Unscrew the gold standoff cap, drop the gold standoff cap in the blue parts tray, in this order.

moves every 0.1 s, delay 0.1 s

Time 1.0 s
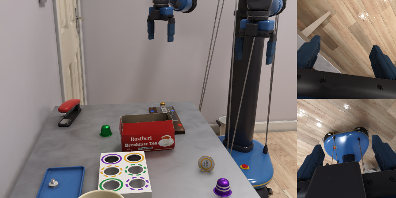C519 R513551584500600500426500567094e547516653 L587557508500600500574500433094e624513578

hold
B500501499
B500504497
B500508493
B500512489
B500515486
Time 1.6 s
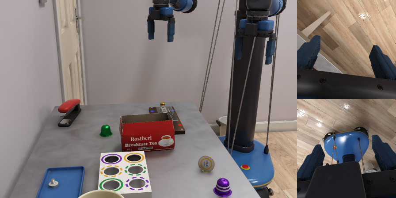C519 R513551584500600500426500568094e548516652 L587557508500600500574500432094e624513576

B500519483
B500523479
B501526476
B501529473
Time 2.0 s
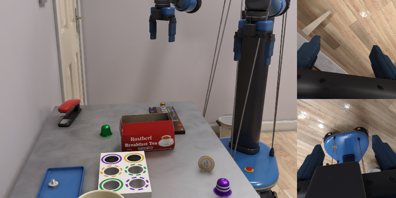C519 R515551584500600500430500571094e553516650 L584557504500600500570500429094e625513571

B501533469
B501537466
B501539464
L501500499 B501542461
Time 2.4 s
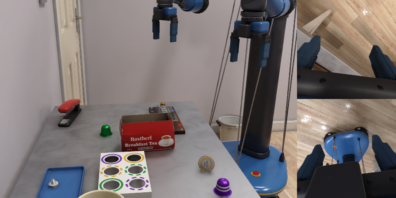C519 R517551584500600500436500577094e562516646 L580557499500600500564500423094e626513560

B502545458
B502548456
B502550454
B502552452
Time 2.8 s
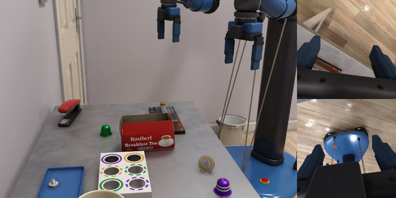C519 R522550583500600500447500585094e573516640 L572557490500600500553500415094e626513546

B502554450
B502556448
B503558447
B503560446
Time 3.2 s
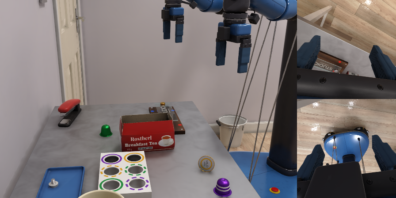C519 R526551582500600500461500592094e586516630 L561557482500600500539500408094e624513530

B503561444
B503561443
B503562443
B503563442
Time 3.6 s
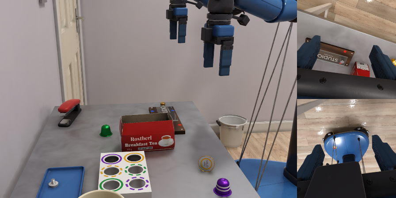C519 R531550579500600500477500597094e597516617 L548557475500600500522500403094e618513511

B503563442
B503562442
B503562442
B503563442
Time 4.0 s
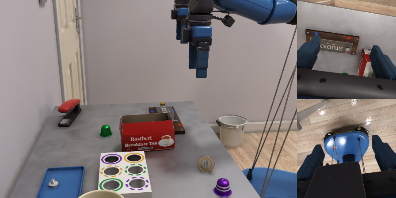C519 R535550576500600500495500600094e607516601 L534557471500600500505500400094e609513494

B503562443
B503561444
B503560445
B503558446
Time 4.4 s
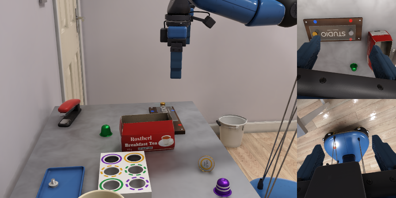C519 R539550572500600500513500599094e614516584 L519557469500600500487500401094e596513478

B503557448
R500500501 B502555449
B502553451
B502551453
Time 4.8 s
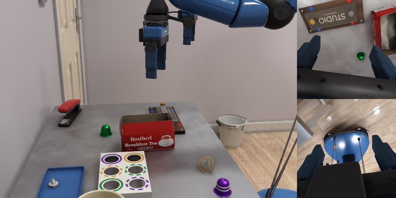C519 R541551568500600500529500596094e618516568 L505557469500600500471500404094e583513466

B502549455
B502546457
B501543460
B501540463
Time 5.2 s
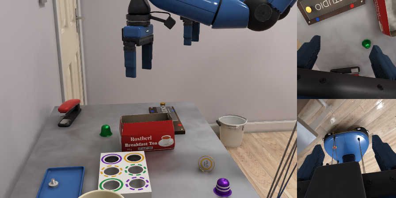C519 R543550565500600500540500591094e619516553 L494557471500600500459500409094e570513457

B501537466
B501534469
B501531472
B501527475
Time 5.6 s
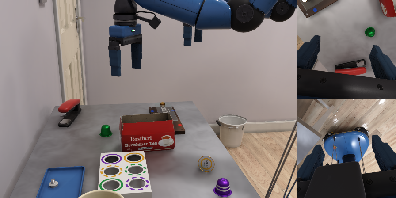C519 R544551562500600500551500586094e618516542 L484557474500600500449500414094e559513452

B500524477
B500520481
B500517485
B500513488
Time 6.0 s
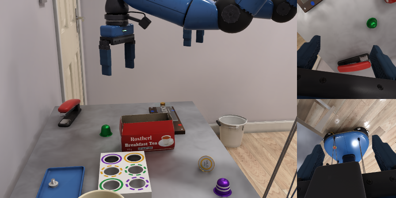C519 R545551560500600500557500582094e617516535 L479557477500600500443500418094e552513449

B500509491
B500505495
hold
hold
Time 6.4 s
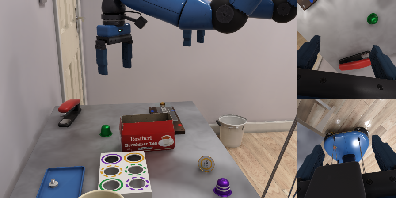C519 R545551559500600500560500580094e617516532 L476557478500600500440500420094e549513448

hold
hold
hold
L505502502500512500460
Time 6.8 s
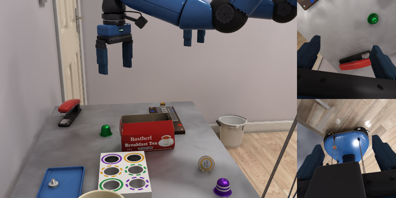C519 R545551559500600500560500580094e617516532 L477557478500600500440500420094e549513448

L512503505500525500460
L519505508500538500460
L524506510500549500500
L527508511500554500500
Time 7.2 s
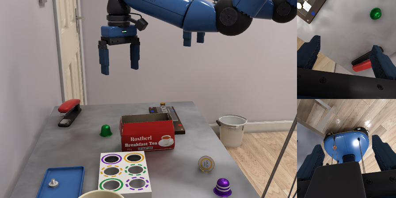C519 R545551559500600500560500580094e617516532 L481558480500600500416500445093e553515448

L527508510500554500471
L526509510500554500500
L525509510500554499500
L525510510500554499500
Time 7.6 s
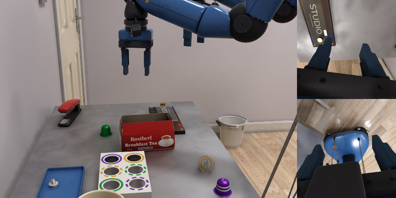C519 R545551559500600500560500580094e617516532 L493562485500600500403500525054e562519447

L525512510500555500500
L524514510500555500500
L523514509500554500500
L522516509501554500500
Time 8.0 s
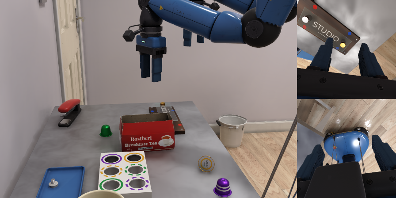C519 R545551559500600500560500580094e617516532 L504567489500600499454501589049e569522446

L521517509501552500500
L517513507500542500500
L512509504500531500500
L506505502500517500500
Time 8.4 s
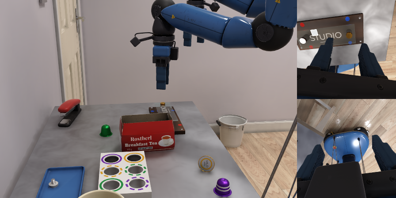C519 R545551559500600500560500580094e617516532 L513574493500600500526500596049e575524444

hold
hold
hold
L499505501500500500474
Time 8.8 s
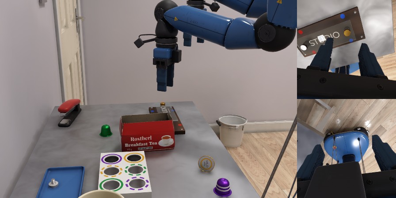C519 R545551559500600500560500580094e617516532 L514575494500600500541500591049e576524444

L497512502
L496519502500499500500
L495523501
L496521501
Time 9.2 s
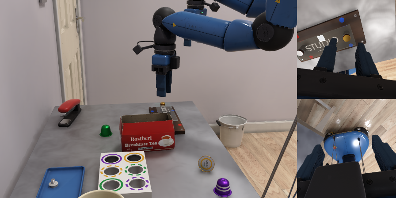C519 R545551559500600500560500580094e617516532 L513582494500600499540500592030e575524444

L498517501
L500511500
L501506500
L501503500
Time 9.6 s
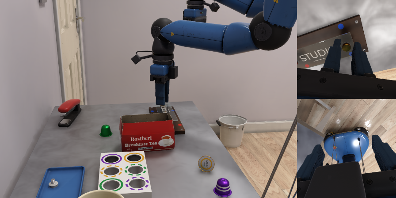C519 R545551559500600500560500580094e617516532 L512589495500600500540500592023e574523445

hold
hold
L500500499500500500476
hold
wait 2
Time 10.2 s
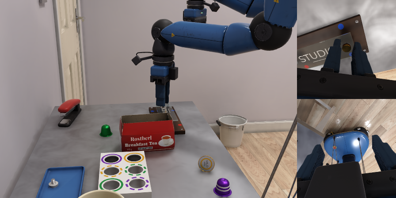C519 R545551559500600500560500580094e617516532 L512589494500600500540500592021e575523445

hold
hold
L500499500500496500500
L500499500500475500500
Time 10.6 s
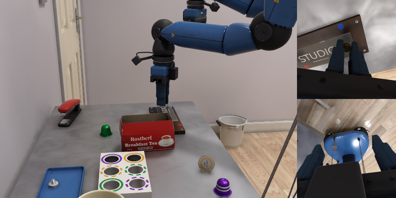C519 R545551559500600500560500580094e617516532 L512589495500600500539500592014e575523445

L500499500500453500500
L500499500500444500500
L500499500500442500500
L500499500500442500500
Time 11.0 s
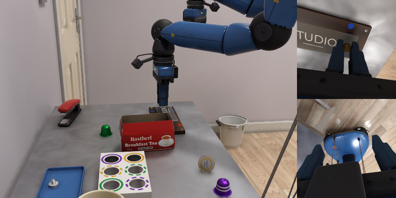C519 R545551559500600500560500580094e617516532 L512589494500600500471500596015e575523445

L500499500500442500500
L500499500500442500500
L500499500500442500500
L500499500500442500500
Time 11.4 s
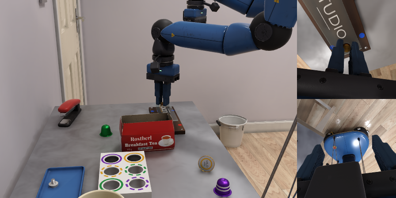C519 R545551559500600500560500580094e617516532 L512589494500600500408500538015e575523445

L500499500500442500500
L499498500500442500500
L499498500500442500500
L499498500500442500500
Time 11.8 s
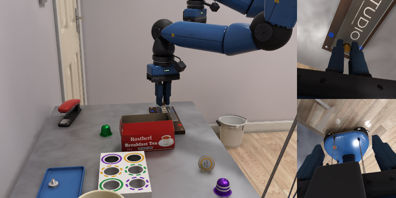C519 R545551559500600500560500580094e617516532 L512589494500600500412500453015e575523445

L499498500500442500500
L499498500500442500500
L499498500500442500500
L499498500500442501500
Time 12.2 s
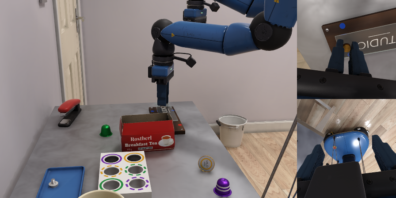C519 R545551559500600500560500580094e617516532 L513589494501600500481500402015e575523445

L499498500500442501500
L499498500500442500500
L499498500500442500500
L499498500500442501500
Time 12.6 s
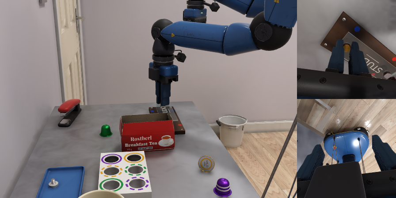C519 R545551559500600500560500580094e617516532 L513589495501600500564500423015e575523445

L499498499500442501500
L499498499500442500500
L499497499500442500500
L499497499499442500500
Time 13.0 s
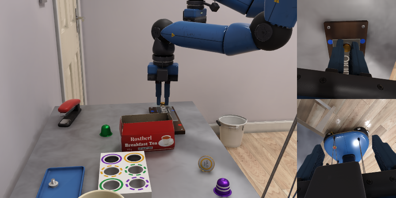C519 R545551559500600500560500580094e617516532 L512589495500600500600500501015e575523445

L499497499499446500500
L500497499500466501500
L500497499500488501500
hold
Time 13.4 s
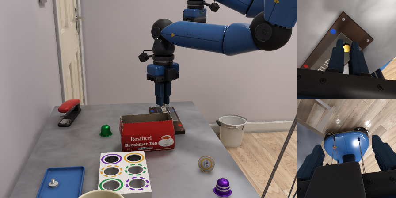C519 R545551559500600500560500580094e617516532 L512589495500600500580500560015e575523445

hold
L500497499500501500514
L500497499500501500508
hold
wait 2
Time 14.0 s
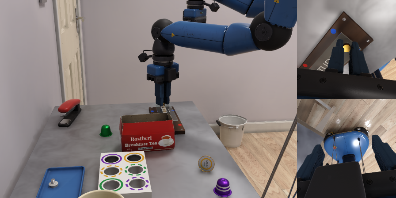C519 R545551559500600500560500580094e617516532 L512589495500600500580500560021e575523445

hold
L500501500500504500500
L500501500500525500500
L500500500500547500500
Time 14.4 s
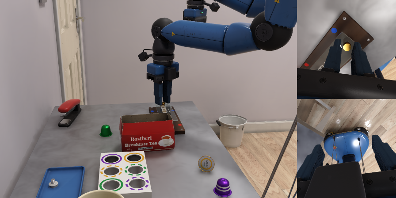C519 R545551559500600500559500580094e617516532 L512588494500600500581500559023e575523445

L500500500500556500500
L500500500500557500500
L501500500500558500500
L501500500500558500500
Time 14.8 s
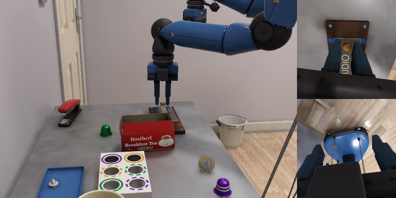C519 R545551559500600500560500580094e617516532 L512589494500600500599500483023e575523445

L500500500500558500500
L500500500500558500500
L500500500500558500500
L500501500500558500500
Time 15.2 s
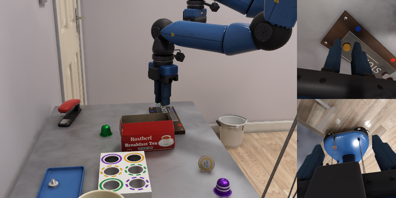C519 R545551559500600500560500580094e617516532 L512589494500600500549500413023e575523445

L500500500500558500500
L500500500500558500500
L500500500500558500500
L500500500500558500500
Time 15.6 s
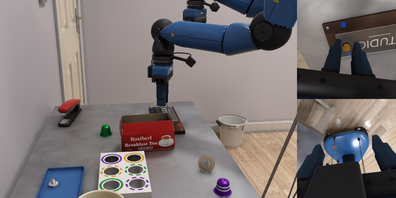C519 R545551559500600500560500580094e617516532 L512589495500600500464500407023e574523445

L501500500500558500500
L501500500500558500500
L500500499500558500500
L500499499500558500500
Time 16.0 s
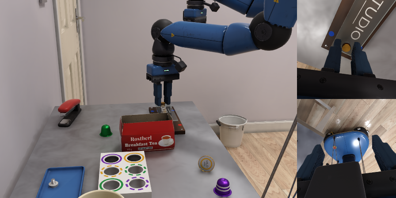C519 R545551559500600500560500580094e617516532 L512589495500600500405500469023e575523445

L500499500500558500500
L500500500500558500500
L500500500500557500500
L500500500500558500500
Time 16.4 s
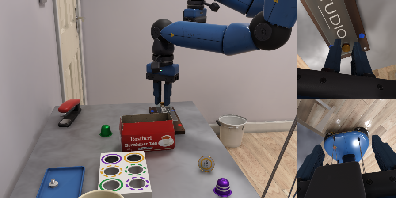C519 R545551559500600500560500580094e617516532 L512589494500600500416500554023e574523445

L500500500500558500500
L500499500500558500500
L501499500501558500500
L501500500501554500500
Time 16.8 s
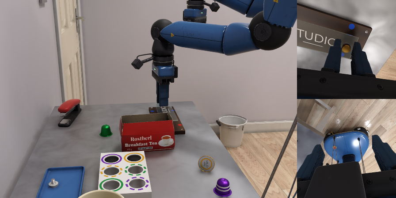C519 R545551559500600500560500580094e617516532 L512589494500600499478501598023e574523445

L500500500500533500500
L500500500500511500500
hold
hold
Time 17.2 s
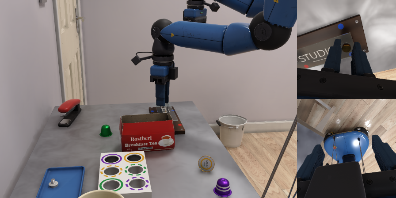C519 R545551559500600500560500580094e617516532 L512589495500600500539500592023e574523445

L500499500500500500477
hold
hold
hold
L500500500500496501500
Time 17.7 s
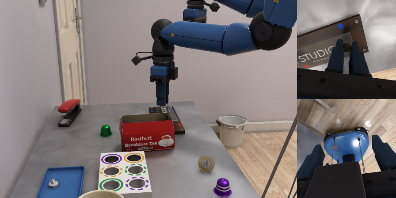C519 R545551559500600500560500580094e617516532 L512589495500600500540500592015e574523445

L500500500500475501500
L500500500500453500500
L500500500500444500500
L500499500500443500500
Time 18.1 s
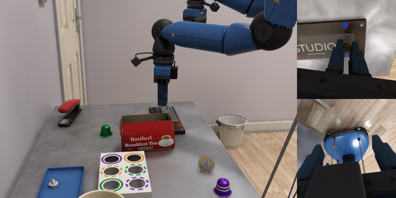C519 R545551559500600500560500580094e617516532 L512589495500600500514500599015e575523445

L500499500500442500500
L500499500500442500500
L500499500500442500500
L500499500500442500500
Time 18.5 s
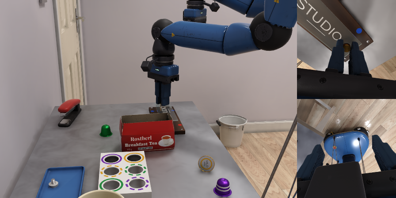C519 R545551559500600500560500580094e617516532 L512589494500600500425500566015e575523445

L500499500500442500500
L500499500500442500500
L499499501500442500500
L499499501500442500500
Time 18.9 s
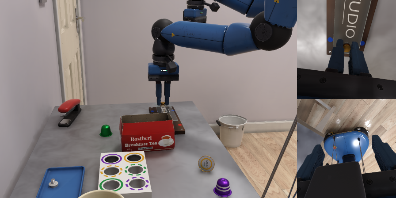C519 R545551559500600500560500580094e617516532 L512589494500600500401500484015e575523445

L499499501501442500500
L499499500501442500500
L499499500500442500500
L499499500500442501500
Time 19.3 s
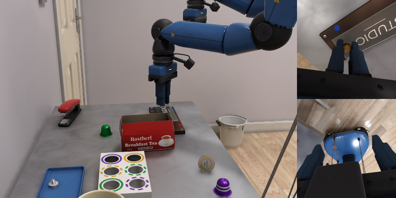C519 R545550559500600500560500580094e617516532 L513589494501600500450500414015e575523445

L499498500500442501500
L499498500500442500500
L499498500500442500500
L499498500500442501500
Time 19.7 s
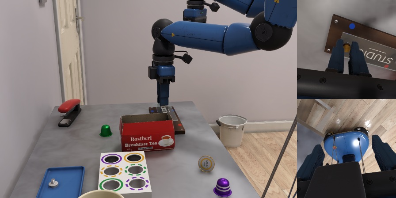C519 R545551559500600500560500580094e617516532 L513589495500600500535500406015e575523445

L499498500500442501500
L499498500500442500500
L499498500500442500500
L499498499500442500500
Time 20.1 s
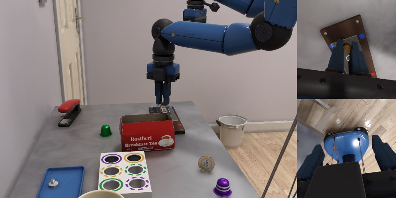C519 R545551559500600500560500580094e617516532 L512589495500600500595500468015e575523445

L499498499500442500500
L499498499499446500500
L500498499499466501500
L500498500500488501500
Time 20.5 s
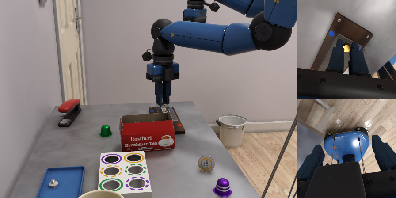C519 R545551559500600500560500580094e617516532 L512589495501600500586499551015e574523445

hold
hold
L500498499500500500514
L500498499500500500508
hold
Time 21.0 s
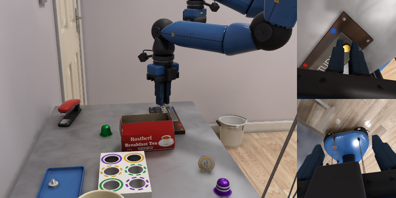C519 R545551559500600500560500580094e617516532 L512589495500600500580500560015e575523445

hold
hold
hold
L500500500500504500500
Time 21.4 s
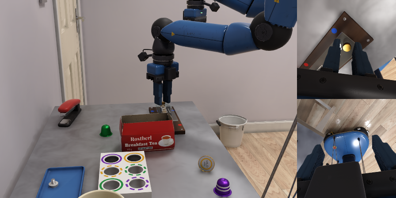C519 R545550559500600500559500580094e617516532 L512588494500600500580500560023e575523445

L500500500500525500500
L500500500500547500500
L501500500500556500500
L500500500500558500500
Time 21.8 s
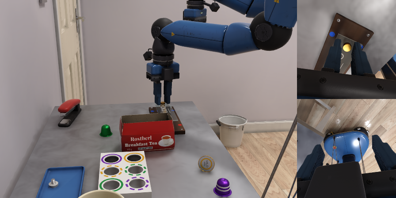C519 R545551559500600500560500580094e617516532 L512588494500600500593500537023e575523445

L500500500500558500500
L500500500500558500500
L500500500500558500500
L500500500500558500500
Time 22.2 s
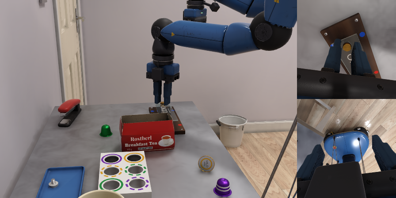C519 R545551559500600500560500580094e617516532 L512588494500600500582500442023e575523445

L500500500500558500500
L501500500500558500500
L501500500500558500500
L500500500500558500500
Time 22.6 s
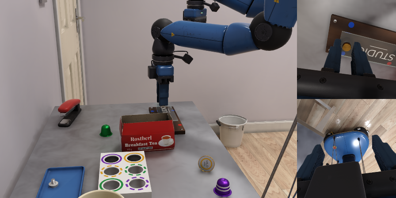C519 R545551559500600500560500580094e617516532 L512589494500600500518500402023e575523445

L500500500500558500500
L500500500500558500500
L500500500500558500500
L500500500500557500500
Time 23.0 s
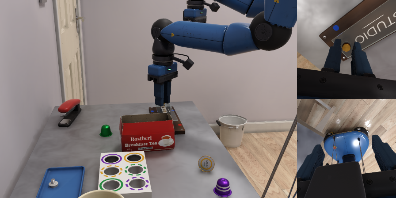C519 R545551559500600500560500580094e617516532 L512589495500600500427500432023e575523445

L500500500500558500500
L500500500500558500500
L500499500500558500500
L501499499500558500500
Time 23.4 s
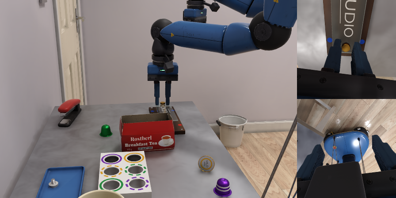C519 R545551559500600500560500580094e617516532 L512589495500600500401500513023e574523445

L501500500500558500500
L500500500500558500500
L500499500500558501500
L500500499500558500500
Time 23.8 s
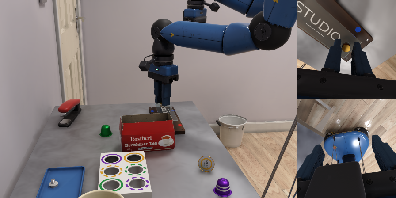C519 R545551559500600500560500580094e617516532 L512589495501600500448501585023e574523445

L500500500500558500500
L500499500501554500500
L500500500500533500500
L500500500500511500500
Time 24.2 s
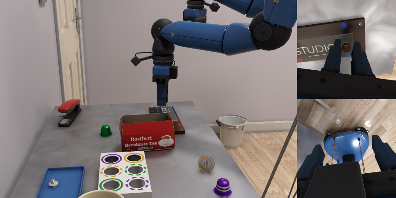C519 R545551559500600500560500580094e617516532 L512589495500600500531500595023e575523445

hold
hold
L500500500500500500477
hold
hold
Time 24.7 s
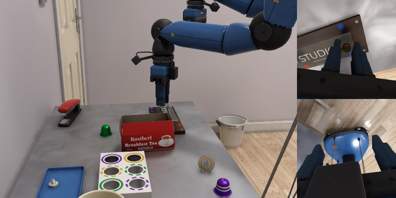C519 R545551559500600500560500580094e617516532 L512589495500600500540500592023e574523445

hold
hold
hold
L500499499500496500500
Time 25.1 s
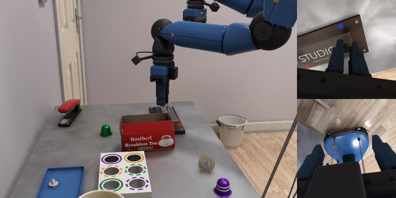C519 R545551559500600500560500580094e617516532 L512589495500600500540500592015e574523445

L500499499500475500500
L500499500500453500500
L500499500500444500500
L501499500500442500500
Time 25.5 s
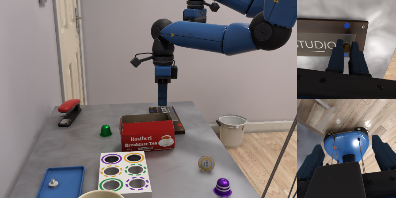C519 R545551559500600500560500580094e617516532 L512589495500600500504500600015e575523445

L500499500500442500500
L500499500500442500500
L500499500500442500500
L500499501500442500500
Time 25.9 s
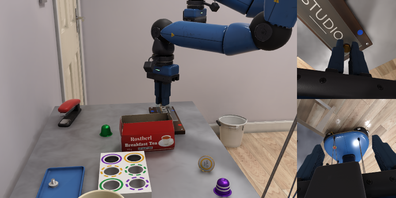C519 R545551559500600500560500580094e617516532 L512589494500600500418500558015e575523445

L500498501500442500500
L500498501500442500500
L500498501500442500500
L499498501500442500500
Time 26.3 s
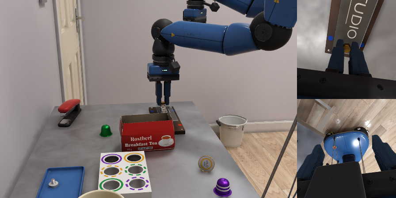C519 R545551559500600500560500580094e617516532 L512589494500600500404500473015e575523445

L499498501500443500500
L499498501500442501500
L499498501500442501500
L499498501500442500500
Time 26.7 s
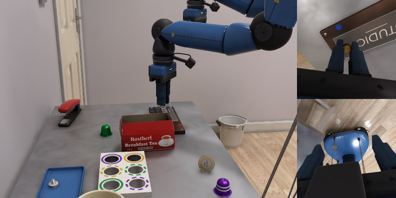C519 R545551559500600500560500580094e617516532 L513589494500600500460500408015e575523445

L499498500500442500500
L498498500500442501500
L498498500500442501500
L499498500500442501500
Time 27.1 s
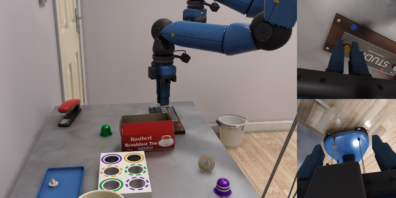C519 R545551559500600500560500580094e617516532 L513589495501600500545500411015e575523445

L499498500500442501500
L499498499500442500500
L499497499500442500500
L499497499499442500500
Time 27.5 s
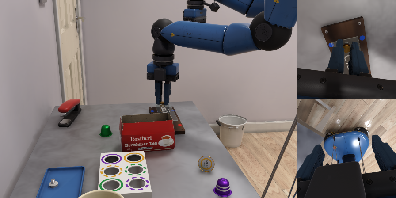C519 R545551559500600500560500580094e617516532 L512589495501600501598500478015e575523445

L499497499499442500500
L500497499500446501500
L500497499500466501500
hold
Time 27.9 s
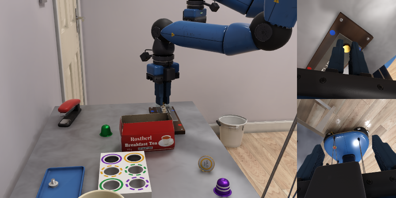C519 R545551559500600500560500580094e617516532 L512589495500600500583500556015e575523445

L500497499499498500500
hold
hold
L500497499500501500515
L500497499500501500508
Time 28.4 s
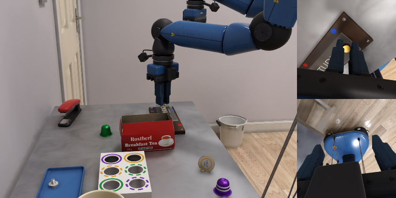C519 R545551559500600500560500580094e617516532 L512589495500600500580500560015e575523445

hold
hold
hold
hold
hold
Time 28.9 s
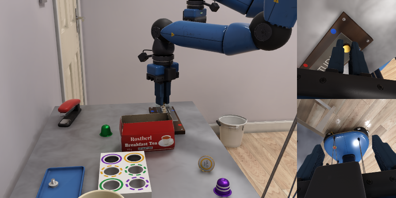C519 R545551559500600500560500580094e617516532 L512589495500600500580500560017e575523445

L501500499500500500500
L501501500500504500500
L500501500500524500500
L500500500500546500500
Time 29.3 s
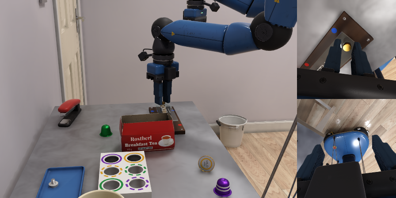C519 R545551559500600500559500580094e617516532 L512588494500600500582500558023e575523445

L500500500500556500500
L501500500500558500500
L501500500500558500500
L500500500500558500500
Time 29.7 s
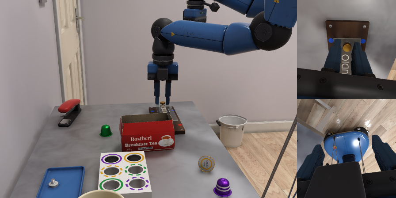C519 R545551559500600500560500580094e617516532 L512588495500600500599500483023e575523445

L500500500500558500500
L500500500500558500500
L500500500500558500500
L500500500500558500500
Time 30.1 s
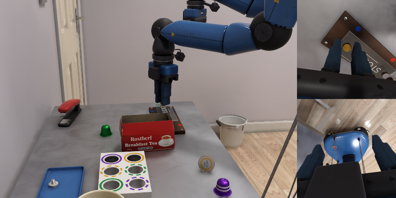C519 R545551559500600500560500580094e617516532 L512588495500600500549500413023e575523445

L500500500500558500500
L500500500500558500500
L500500500500558500500
L500500500500558500500
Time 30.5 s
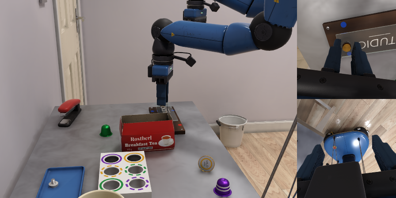C519 R545551559500600500560500580094e617516532 L512589495500600500474500403023e575523445

L500500499500558500500
L501499499500558500500
L501499500500558500500
L500500500500558500500
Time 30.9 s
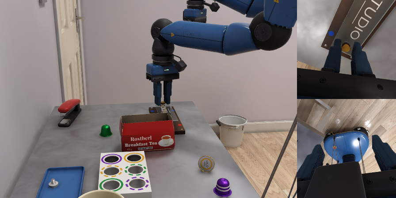C519 R545551559500600500560500580094e617516532 L512589494500600500405500469023e575523445

L500500500500558500500
L500500500500558500500
L500499500500558500500
L500499500500558500500
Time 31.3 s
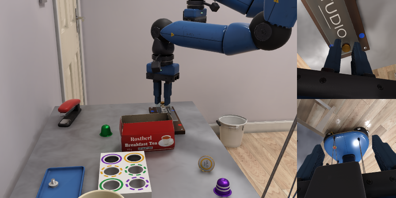C519 R545551559500600500560500580094e617516532 L512589494501600500416500554023e574523445

L500500500500558501500
L501500500500558500500
L501500500500558500500
L500500500501554500500
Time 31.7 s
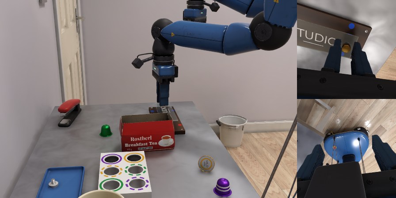C519 R545551559500600500560500580094e617516532 L512589495500600499489501599023e575523445

L500500499500533500500
L500499500500511500500
hold
hold
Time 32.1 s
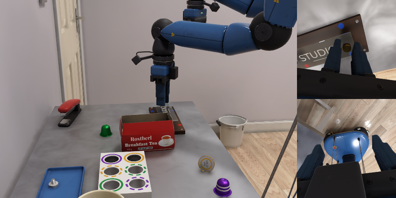C519 R545551559500600500560500580094e617516532 L512589494500600500539500592023e575523445

L500500500500500500477
hold
hold
hold
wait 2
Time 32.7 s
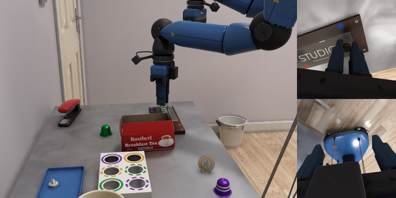C519 R545551559500600500560500580094e617516532 L512589495500600500540500592015e575523445

L500499500500496500500
L500499500500475500500
L500499500500453500500
L500499500500444500500
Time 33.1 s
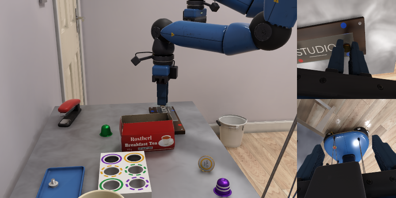C519 R545551559500600500560500580094e617516532 L512589495500600500514500599015e575523445

L500499500500443500500
L500499500500442500500
L500499500500442500500
L500499500500442500500
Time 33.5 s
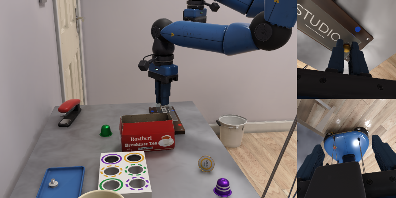C519 R545551559500600500560500580094e617516532 L512589494500600500433500574015e575523445

L500499500500442500500
L500499501500442500500
L500499501500442500500
L500499501500442500500
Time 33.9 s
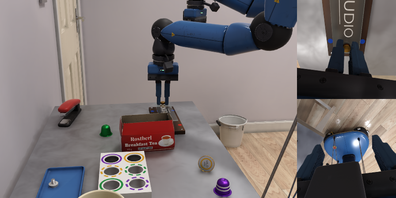C519 R545550559500600500560500580094e617516532 L512589494500600500400500495015e575523445

L499498501500442500500
L499498501500442500500
L499498501500442500500
L499498500500442500500
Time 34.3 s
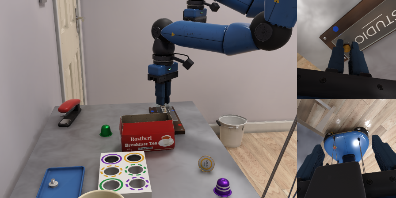C519 R545551559500600500560500580094e617516532 L513589494500600500432500427015e575523445

L499498500500442501500
L499498500500442501500
L499498500500442501500
L499498500500442500500
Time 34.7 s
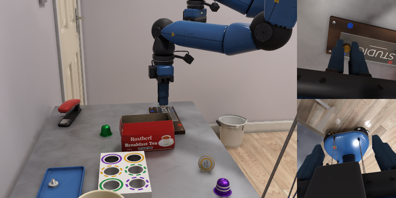C519 R545551559500600500560500580094e617516532 L513589495500600500514500401015e575523445

L499498500500442500500
L499498500500442501500
L499498500500442501500
L499498500500442500500
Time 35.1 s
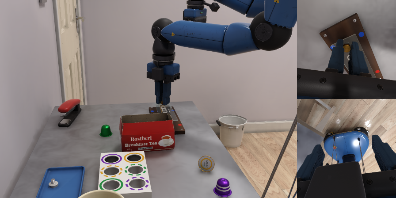C519 R545551559500600500560500580094e617516532 L512588495500600500591500458015e575523445

L499498499500442500500
L499497499500442501500
L499497499500446501500
L500497500499466500500
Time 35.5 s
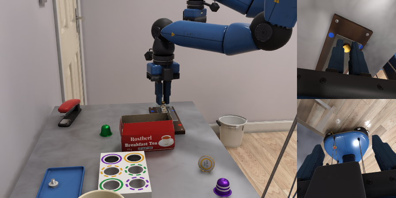C519 R545551559500600500560500580094e617516532 L512588495500600500590500543015e575523445

hold
hold
hold
L500498499500500501514
L500498499500500501508
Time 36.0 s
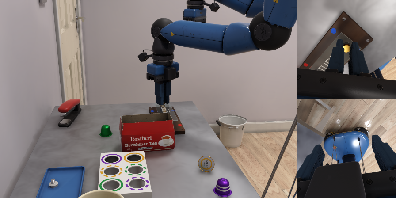C519 R545551559500600500560500580094e617516532 L512588495500600500580500560015e575523445

L500498499500500500500
hold
hold
L501500500
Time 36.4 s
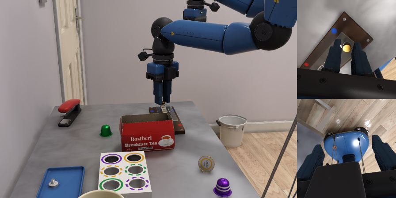C519 R545551559500600500560500580094e617516532 L512588495500600500580500560023e575523445

L501500500500504500500
L500500500500524500500
L500500500500546500500
L500500500500556500500
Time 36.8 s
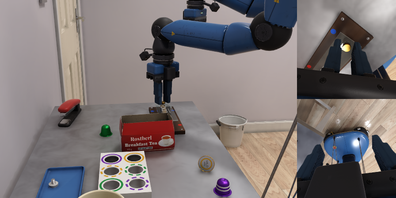C519 R545551559500600500560500580094e617516532 L512588495500600500589500546023e575523445

L501500500500558500500
L501500500500558500500
L500500500500558500500
L500500500500558500500
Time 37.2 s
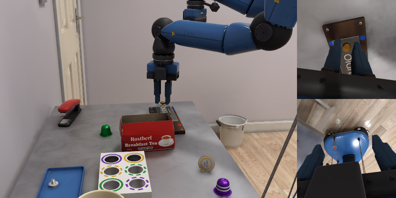C519 R545551559500600500560500580094e617516532 L512588495500600500593500462023e575523445

L500500500500558500500
L500500499500558500500
L500500499500558500500
L500500500500558500500
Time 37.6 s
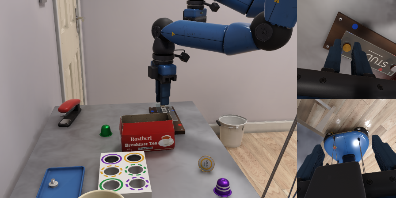C519 R545551559500600500560500580094e617516532 L512588495500600500529500404023e575523445

L500500500500558500500
L500500500500558500500
L500500500500558500500
L500500500500558500500
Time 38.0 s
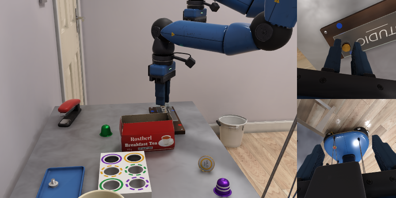C519 R545551559500600500560500580094e617516532 L512588494500600500444500417023e575523445

L500500500500558500500
L500499500500558500500
L501499500500558500500
L501500500500558501500
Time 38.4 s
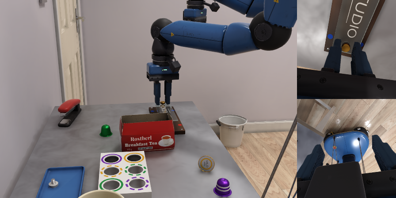C519 R545551559500600500560500580094e617516532 L512588494501600500400501491023e574523445

L500500500500558501500
L500500500500558500500
L500499500500558500500
L500499500500558500500
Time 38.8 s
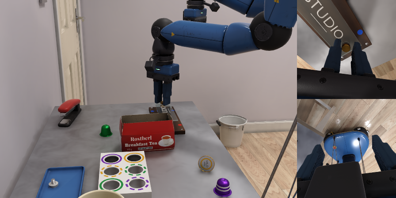C519 R545551559500600500560500580094e617516532 L512588495500600500430500571023e575523445

L500500500500558500500
L500500500500558500500
L500500500500554500500
L500500500500533500500
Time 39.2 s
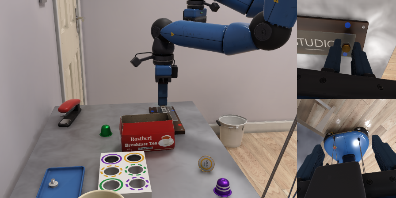C519 R545551559500600500560500580094e617516532 L512588495500600500511500599023e574523445

L500500500500511500500
hold
hold
L501499499500500500477
hold
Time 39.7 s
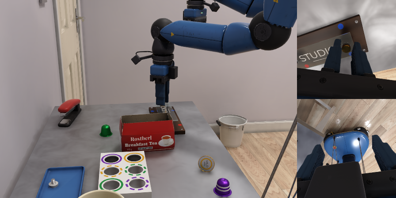C519 R545551559500600500560500580094e617516532 L512589495500600500540500592023e574523445

hold
L500500500
hold
hold
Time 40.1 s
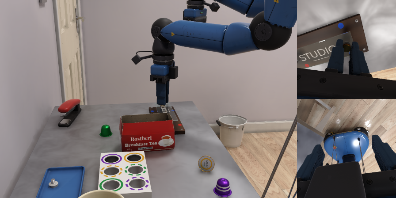C519 R545551559500600500560500580094e617516532 L512588495500600500540500592015e575523445

L500500500500496500500
L500500500500475500500
L500500500500453500500
L500500500500444501500
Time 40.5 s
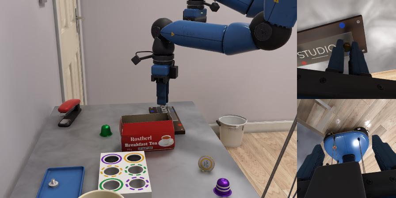C519 R545551559500600500560500580094e617516532 L512588495500600500533500595015e574523445

L500500500500443501500
L500499500500442500500
L500499500500442500500
L500499500500442500500
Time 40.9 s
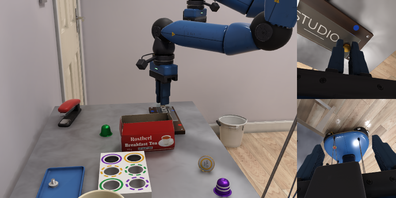C519 R545551559500600500560500580094e617516532 L512588494500600500442500581015e575523445

L500499500500442500500
L500499500500442500500
L500499500500442500500
L500499500500442500500
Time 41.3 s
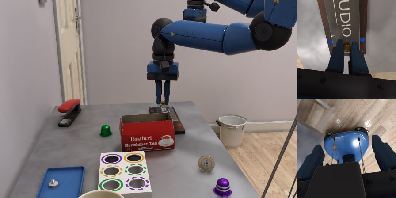C519 R545551559500600500560500580094e617516532 L512588494500600500400500506015e575523445

L500499500500442500500
L500499500500442500500
L500499500500442500500
L500499500500442500500
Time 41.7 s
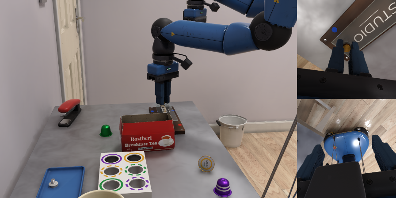C519 R545551559500600500560500580094e617516532 L512588494500600500432500427015e575523445

L499499500500442500500
L499499500500442500500
L499499500500442501500
L499498500500442501500
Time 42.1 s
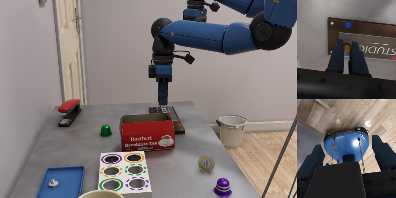C519 R545551559500600500560500580094e617516532 L512588495501600500514500401015e574523445

L499498500500442501500
L500498500500442500500
L500498500500442500500
L500498500500442501500
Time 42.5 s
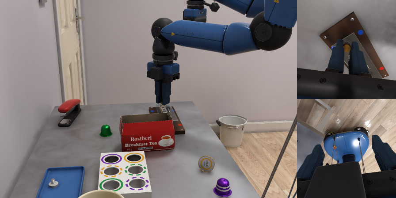C519 R545551559500600500560500580094e617516532 L512588495500600500579500439015e575523445

L500498500500442501500
L500498500500442500500
L500498500500446500500
L500498500500467500500
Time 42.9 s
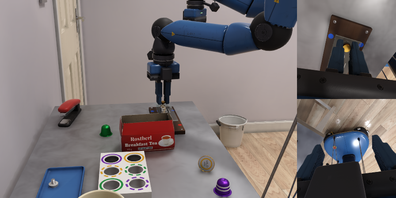C519 R545551559500600500560500580094e617516532 L512588495500600500594500533015e575523445

L500498500500489500500
hold
hold
L500498500500500500514
L500498500500500500508
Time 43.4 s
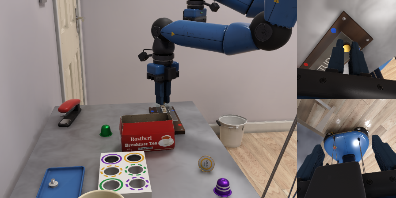C519 R545551559500600500560500580094e617516532 L512588495500600500580500559015e575523445

hold
hold
L501500499500504500500
L501501499500524500500
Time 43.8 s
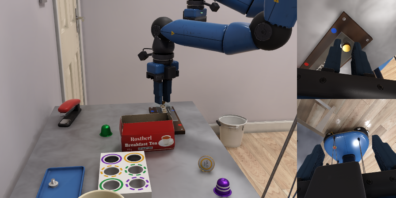C519 R545551559500600500560500580094e617516532 L512587495500600500581500559023e575523445

L500501499500546500500
L500500500500556500500
L500500500500558500500
L500500500500558500500
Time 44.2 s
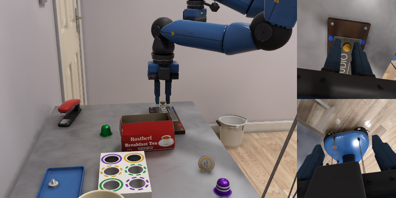C519 R545551559500600500560500580094e617516532 L512588495500600500600500494023e575523445

L500500500500558500500
L500500500500558500500
L501500500500558500500
L501500500500558500500
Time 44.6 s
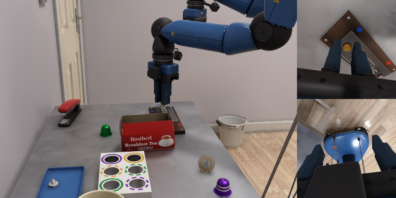C519 R545551559500600500560500580094e617516532 L512588495500600500567500426023e575523445

L500500500500558500500
L500500500500558500500
L500500500500558500500
L500500500500558500500
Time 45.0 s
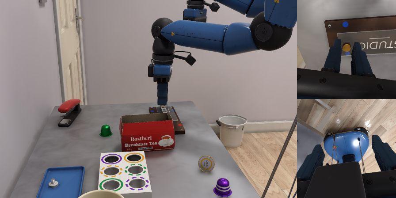C519 R545551559500600500560500580094e617516532 L512588495500600500474500403023e575523445

L500500500500558500500
L500499500500558500500
L500499500500558500500
L500500500500558500500
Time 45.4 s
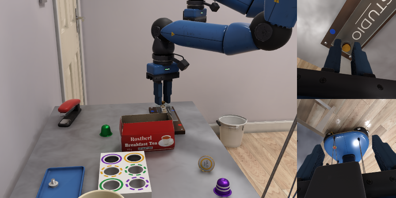C519 R545551559500600500560500580094e617516532 L512588495500600500409500459023e575523445

L501500499500558500500
L500500500500558500500
L500500500500558500500
L500499500500558500500
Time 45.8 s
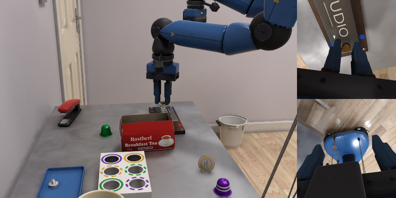C519 R545551559500600500560500580094e617516532 L512588495500600500406500535023e574523445

L501499500500558500500
L500500500500558501500
L500500499500558501500
L500500500500558500500
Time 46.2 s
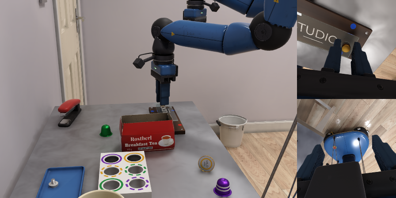C519 R545551559500600500560500580094e617516532 L512588495500600500478500598023e575523445

L500499500500553500500
L500499500500533500500
L500500500500512500500
L500500500
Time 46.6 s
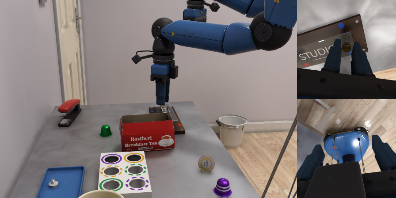C519 R545551559500600500560500580094e617516532 L512588495500600500538500592023e575523445

hold
L500500500500499500477
hold
hold
hold
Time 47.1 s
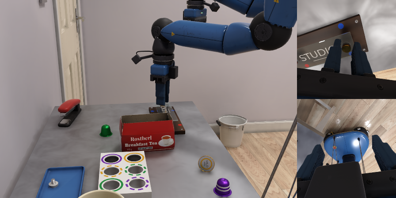C519 R545551559500600500560500580094e617516532 L512588495500600500540500592023e575523445

hold
hold
L501499499500496500500
L501499499500476500500
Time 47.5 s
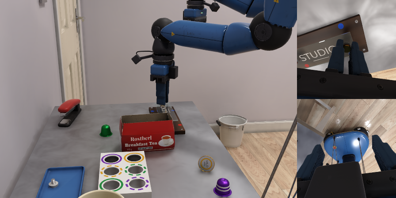C519 R545551559500600500560500580094e617516532 L512588495500600500540500592015e575523445

L501499500500454500500
L501499500500444500500
L501499500500442500500
L501499500500442500500
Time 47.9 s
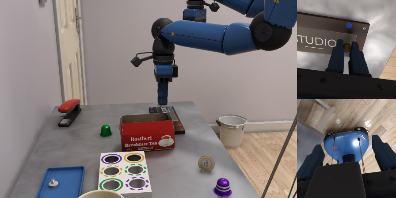C519 R545551559500600500560500580094e617516532 L512588494500600500482500598015e575523445

L501499500500442500500
L501499500500442500500
L500499501501442500500
L500499501501442500500
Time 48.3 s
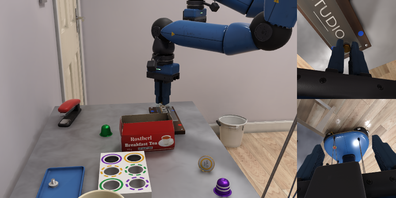C519 R545551559500600500559500580094e617516532 L512588494500600499413500549015e575523445

L500498501500442500500
L500498501500442500500
L500498501500442500500
L499498501500442500500
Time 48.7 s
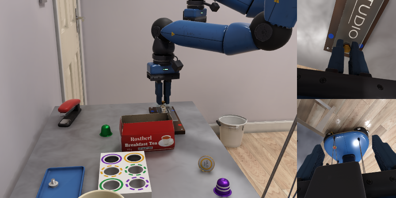C519 R545551559500600500560500580094e617516532 L513588494500600500404500474015e575523445

L499498501500442501500
L499498501500442501500
L499498501500442501500
L499498500500442501500
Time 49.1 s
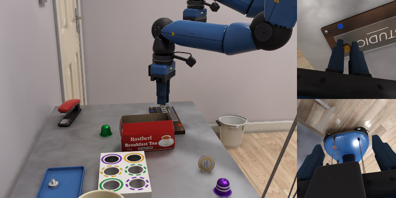C519 R545550559500600500560500580094e617516532 L513588494500600500470500405015e575523445

L499498500500442501500
L499498500500442500500
L499498500500442500500
L499498500500442501500
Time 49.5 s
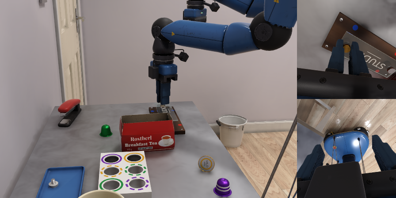C519 R545551559500600500560500580094e617516532 L513588495501600500555499416015e575523445

L499498499500442501500
L499497499500441501500
L499497499500441500500
L500497499500442500500
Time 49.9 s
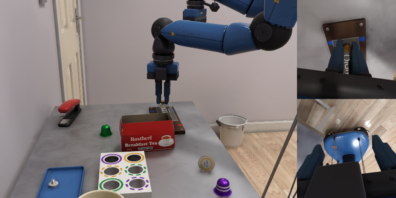C519 R545551559500600500560500580094e617516532 L512588495500600500598500478015e575523445

L500497499499446501500
L500497499499467500500
L500497499500489500500
hold
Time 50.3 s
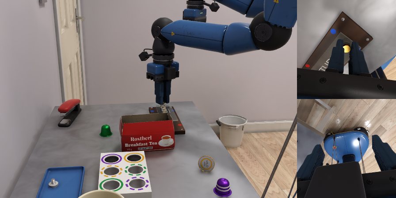C519 R545551559500600500560500580094e617516532 L512588495500600500583500556015e575523445

hold
L500497499500500500515
L500497499500500500508
hold
hold
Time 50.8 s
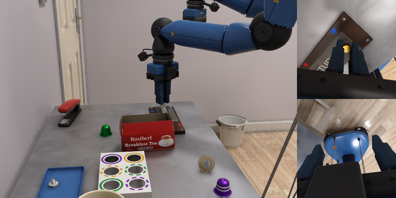C519 R545551559500600500560500580094e617516532 L512588495500600500580500560017e575523445

hold
L501501500
L501501500500513500500
L501501500500536500500
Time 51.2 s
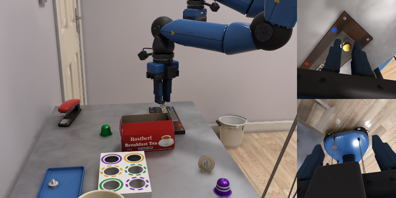C519 R545551559500600500559500580094e617516532 L512587494500600500580500560023e575523445

L500500500500552500500
L500500500500557500500
L500500500500557500500
L500500500500557500500
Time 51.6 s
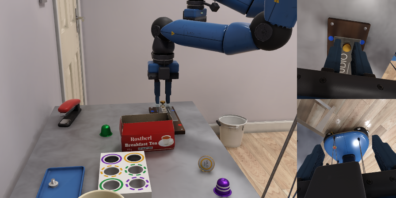C519 R545551559500600500560500580094e617516532 L512588495500600500600500495023e575523445

L500500500500557500500
L500500500500557500500
L500500500500557500500
L501500499500557500500
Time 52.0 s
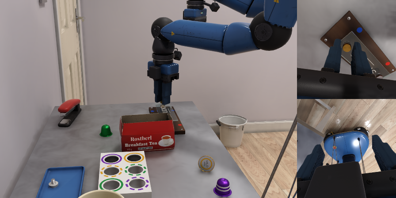C519 R545551559500600500560500580094e617516532 L512588495500600500560500420023e575523445

L501500499500557500500
L500500500500557500500
L500500500500557500500
L500499500500557500500
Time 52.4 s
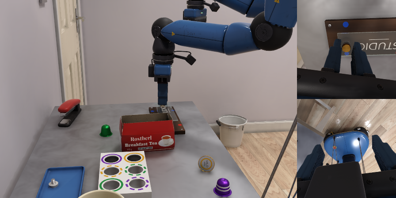C519 R545551559500600500560500580094e617516532 L512588494500600500478500402023e575523445

L500499500500557500500
L500500500500557500500
L500500500500557500500
L500499500500557500500
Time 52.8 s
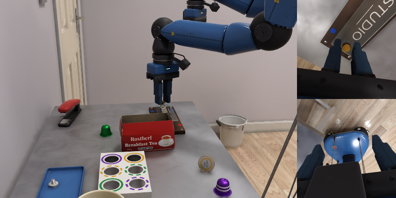C519 R545551559500600500560500580094e617516532 L512588494500600500417500445023e575523445

L500499500500557500500
L500500500500557500500
L500500500500545500500
L500500500500521500500
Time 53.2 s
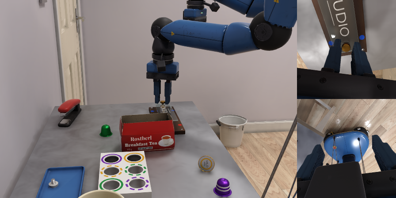C519 R545551559500600500560500580094e617516532 L512588495500600500408500538023e575523445

L501500500500505500500
hold
hold
L500499500500500500477
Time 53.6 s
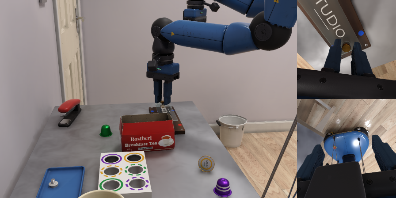C519 R545551559500600500560500580094e617516532 L512588495500600500417500555023e575523445

hold
hold
hold
hold
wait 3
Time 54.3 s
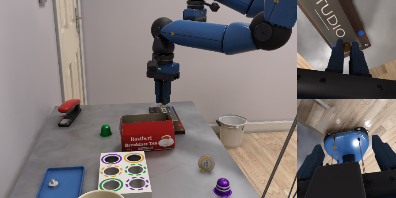C519 R545551559500600500560500580094e617516532 L512588495500600500417500555015e575523445

L500500500500487500500
L500500500500463500500
L500499500500448500500
L500499500500444500500
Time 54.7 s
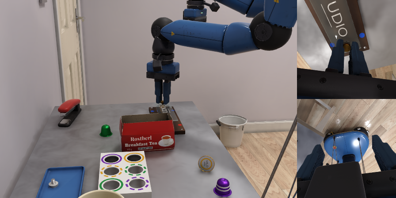C519 R545551559500600500560500580094e617516532 L512588495500600500405500532015e575523445

L500499500500443500500
L500499500500443500500
L500499500500443500500
L500499500500443500500
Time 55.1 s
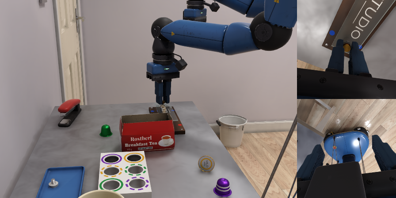C519 R545551559500600500560500580094e617516532 L512588495500600500414500449015e575523445

L500499500500443500500
L500498500500443500500
L500498500500443500500
L500498500500443500500
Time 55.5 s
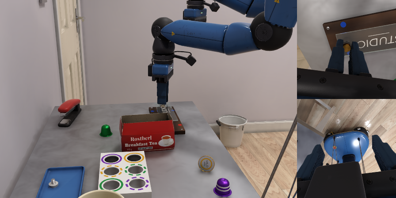C519 R545551559500600500560500580094e617516532 L512588495500600500484500401015e575523445

L500498500500443500500
L500498500500443500500
L500498500500442500500
L500498500500442500500
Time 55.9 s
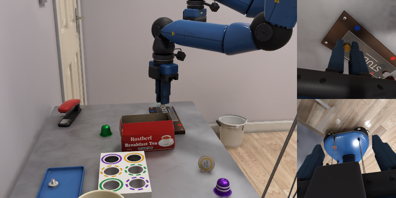C519 R545551559500600500560500580094e617516532 L512588494500600500557500418015e575523445

L500497500500443500500
L500497500500443500500
L500499500500443500500
L500500500500443500500
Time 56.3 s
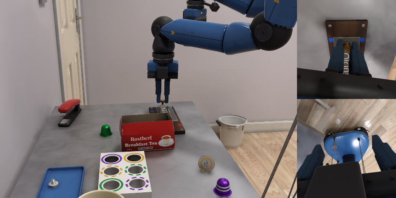C519 R545550559500600500560500580094e617516532 L512587495500600500600500502015e575523445

L500500500500456500500
L500500499500479500500
hold
hold
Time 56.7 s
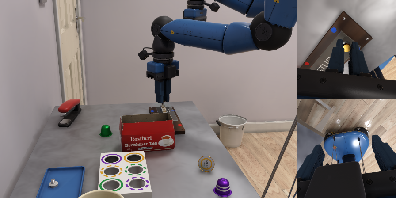C519 R545551559500600500560500580094e617516532 L512587495500600500581500559015e575523445

hold
L500494500
L500486500500502500500
L500473499500510500500
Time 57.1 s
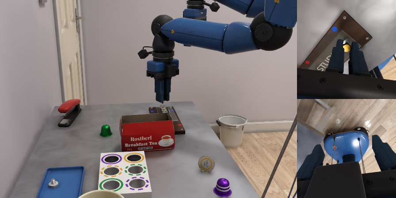C519 R545551559500600500560500580094e617516532 L512585494500600500580500559015e575523445

L497464494500517500500
L487470478500513500500
L477481462499506500500
L472490453499500500500
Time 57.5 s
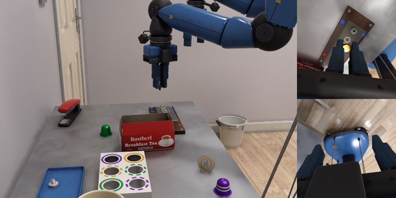C519 R545551559500600500560500580094e617516532 L508572488500600500590500544015e574524444

L470495450500496500500
L470497449500495500500
L471498450499495500500
L471498450499495500500
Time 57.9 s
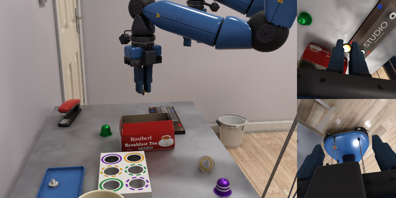C519 R545551559500600500560500580094e617516532 L495570466500600501587500548015e571523439

L470497450499495500500
L470497450499495501500
L470497450500494501500
L471497450500494500500
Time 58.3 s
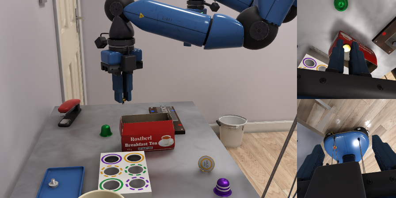C519 R545551559500600500560500580094e617516532 L484569447500600500584500554015e562521435

L471497450499495500500
L470497450499495500500
L470497450499495501500
L471496450500495501500
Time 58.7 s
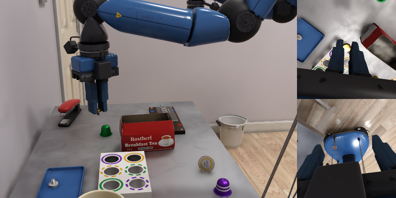C519 R545551559500600500560500580094e617516532 L469568422501600500579499562015e550516428

L472497452500495500500
L477497461499496500500
L484498472499497501500
L492498486
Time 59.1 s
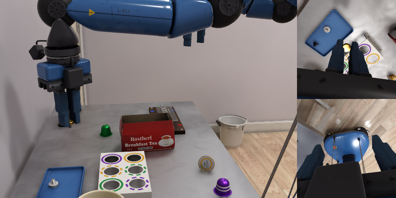C519 R545551559500600500560500580094e617516532 L458567403501600500574499567015e537507420

hold
L500499501
hold
R500500500 L500501500
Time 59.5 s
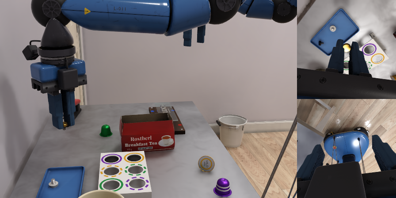C519 R545551559500600500560500580094e617516532 L457567401500600500574500567015e535505418

R500505500e500505500 L500506500e500505500
R500513500e500514500 L500513500e500514500
R500519500e500520500 L500519501e500520500
R500520500e500521500 L500520501e500521500
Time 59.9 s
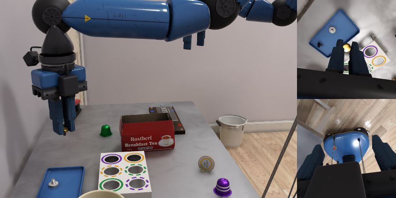C519 R545554559500600500560500580094e617518532 L457570401500600500574500567015e535507418

R500517500e500518500 L500516500e500518500
R500509500e500510500 L501508500e500510500
hold
hold
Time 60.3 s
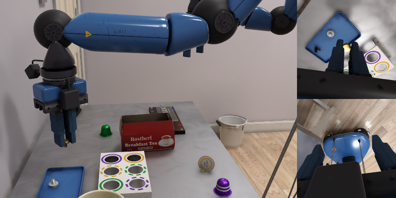C519 R545561559500600500560500580094e617526532 L457577401500600500574500567015e535515418

hold
L500500500
hold
L499505499
L499513499
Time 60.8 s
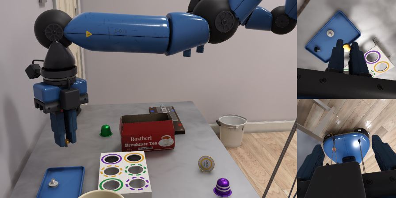C519 R545561559500600500560500580094e617525532 L457577401500600500574500567015e535515418

L498522498
L497528498
L498528499500499500500
L499524500
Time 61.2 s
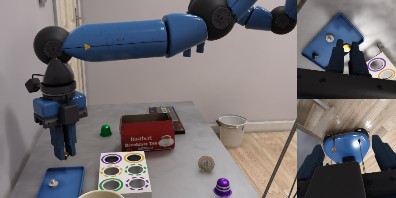C519 R545561559500600500560500580094e617525532 L456586400500600500574500567015e533512417

L499517500
L500510500
L500504500
hold
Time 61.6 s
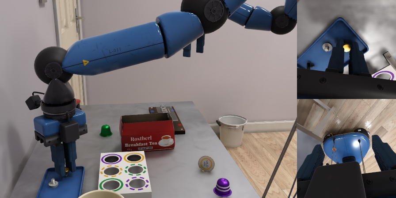C519 R545561559500600500560500580094e617525532 L456594400500600500573500568015e530509417

hold
L501500500500500500519
hold
hold
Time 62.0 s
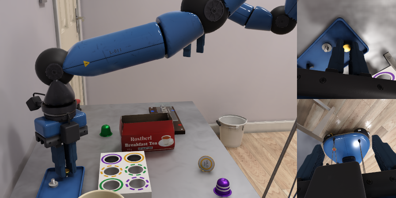C519 R545561559500600500560500580094e617525532 L456594400500600500573500568015e530509417

hold
hold
hold
hold
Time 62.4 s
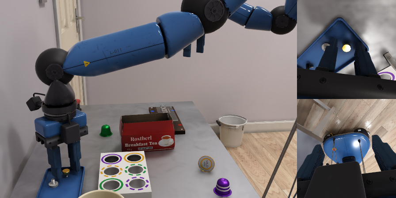C519 R545561559500600500560500580094e617525532 L456595400500600500573500568034e530509417

L499496500
L499490500
L500481500
L501472500
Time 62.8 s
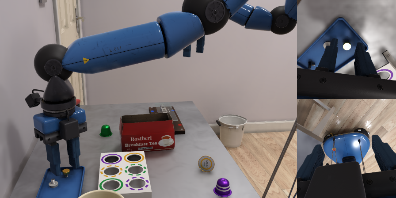C519 R545561559500600500560500580094e617525532 L456593400500600500573500568034e530510417

L501466500
L501464500
L501469500
L500477500
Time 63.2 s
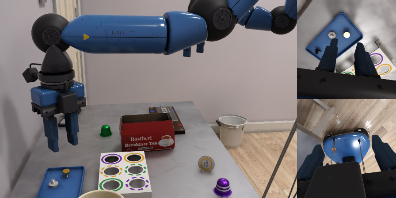C519 R545561559500600500560500580094e617525532 L456577400500600500573500568034e534513417

L500486500
hold
hold
hold
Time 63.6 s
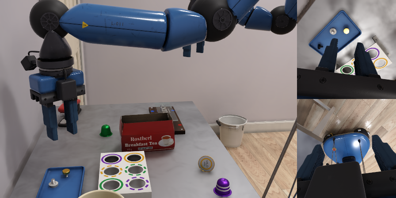C519 R545561559500600500560500580094e617525532 L456572400500600500573500568034e534514418

hold
hold
hold
hold
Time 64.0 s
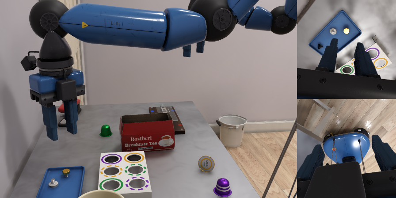C519 R545561559500600500560500580094e617525532 L456572400500600500573500568034e534514417

hold
hold
hold
hold
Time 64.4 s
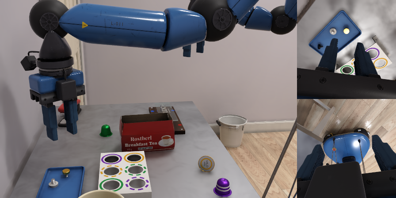C519 R545561559500600500560500580094e617525532 L456572400500600500573500568034e534514417

done
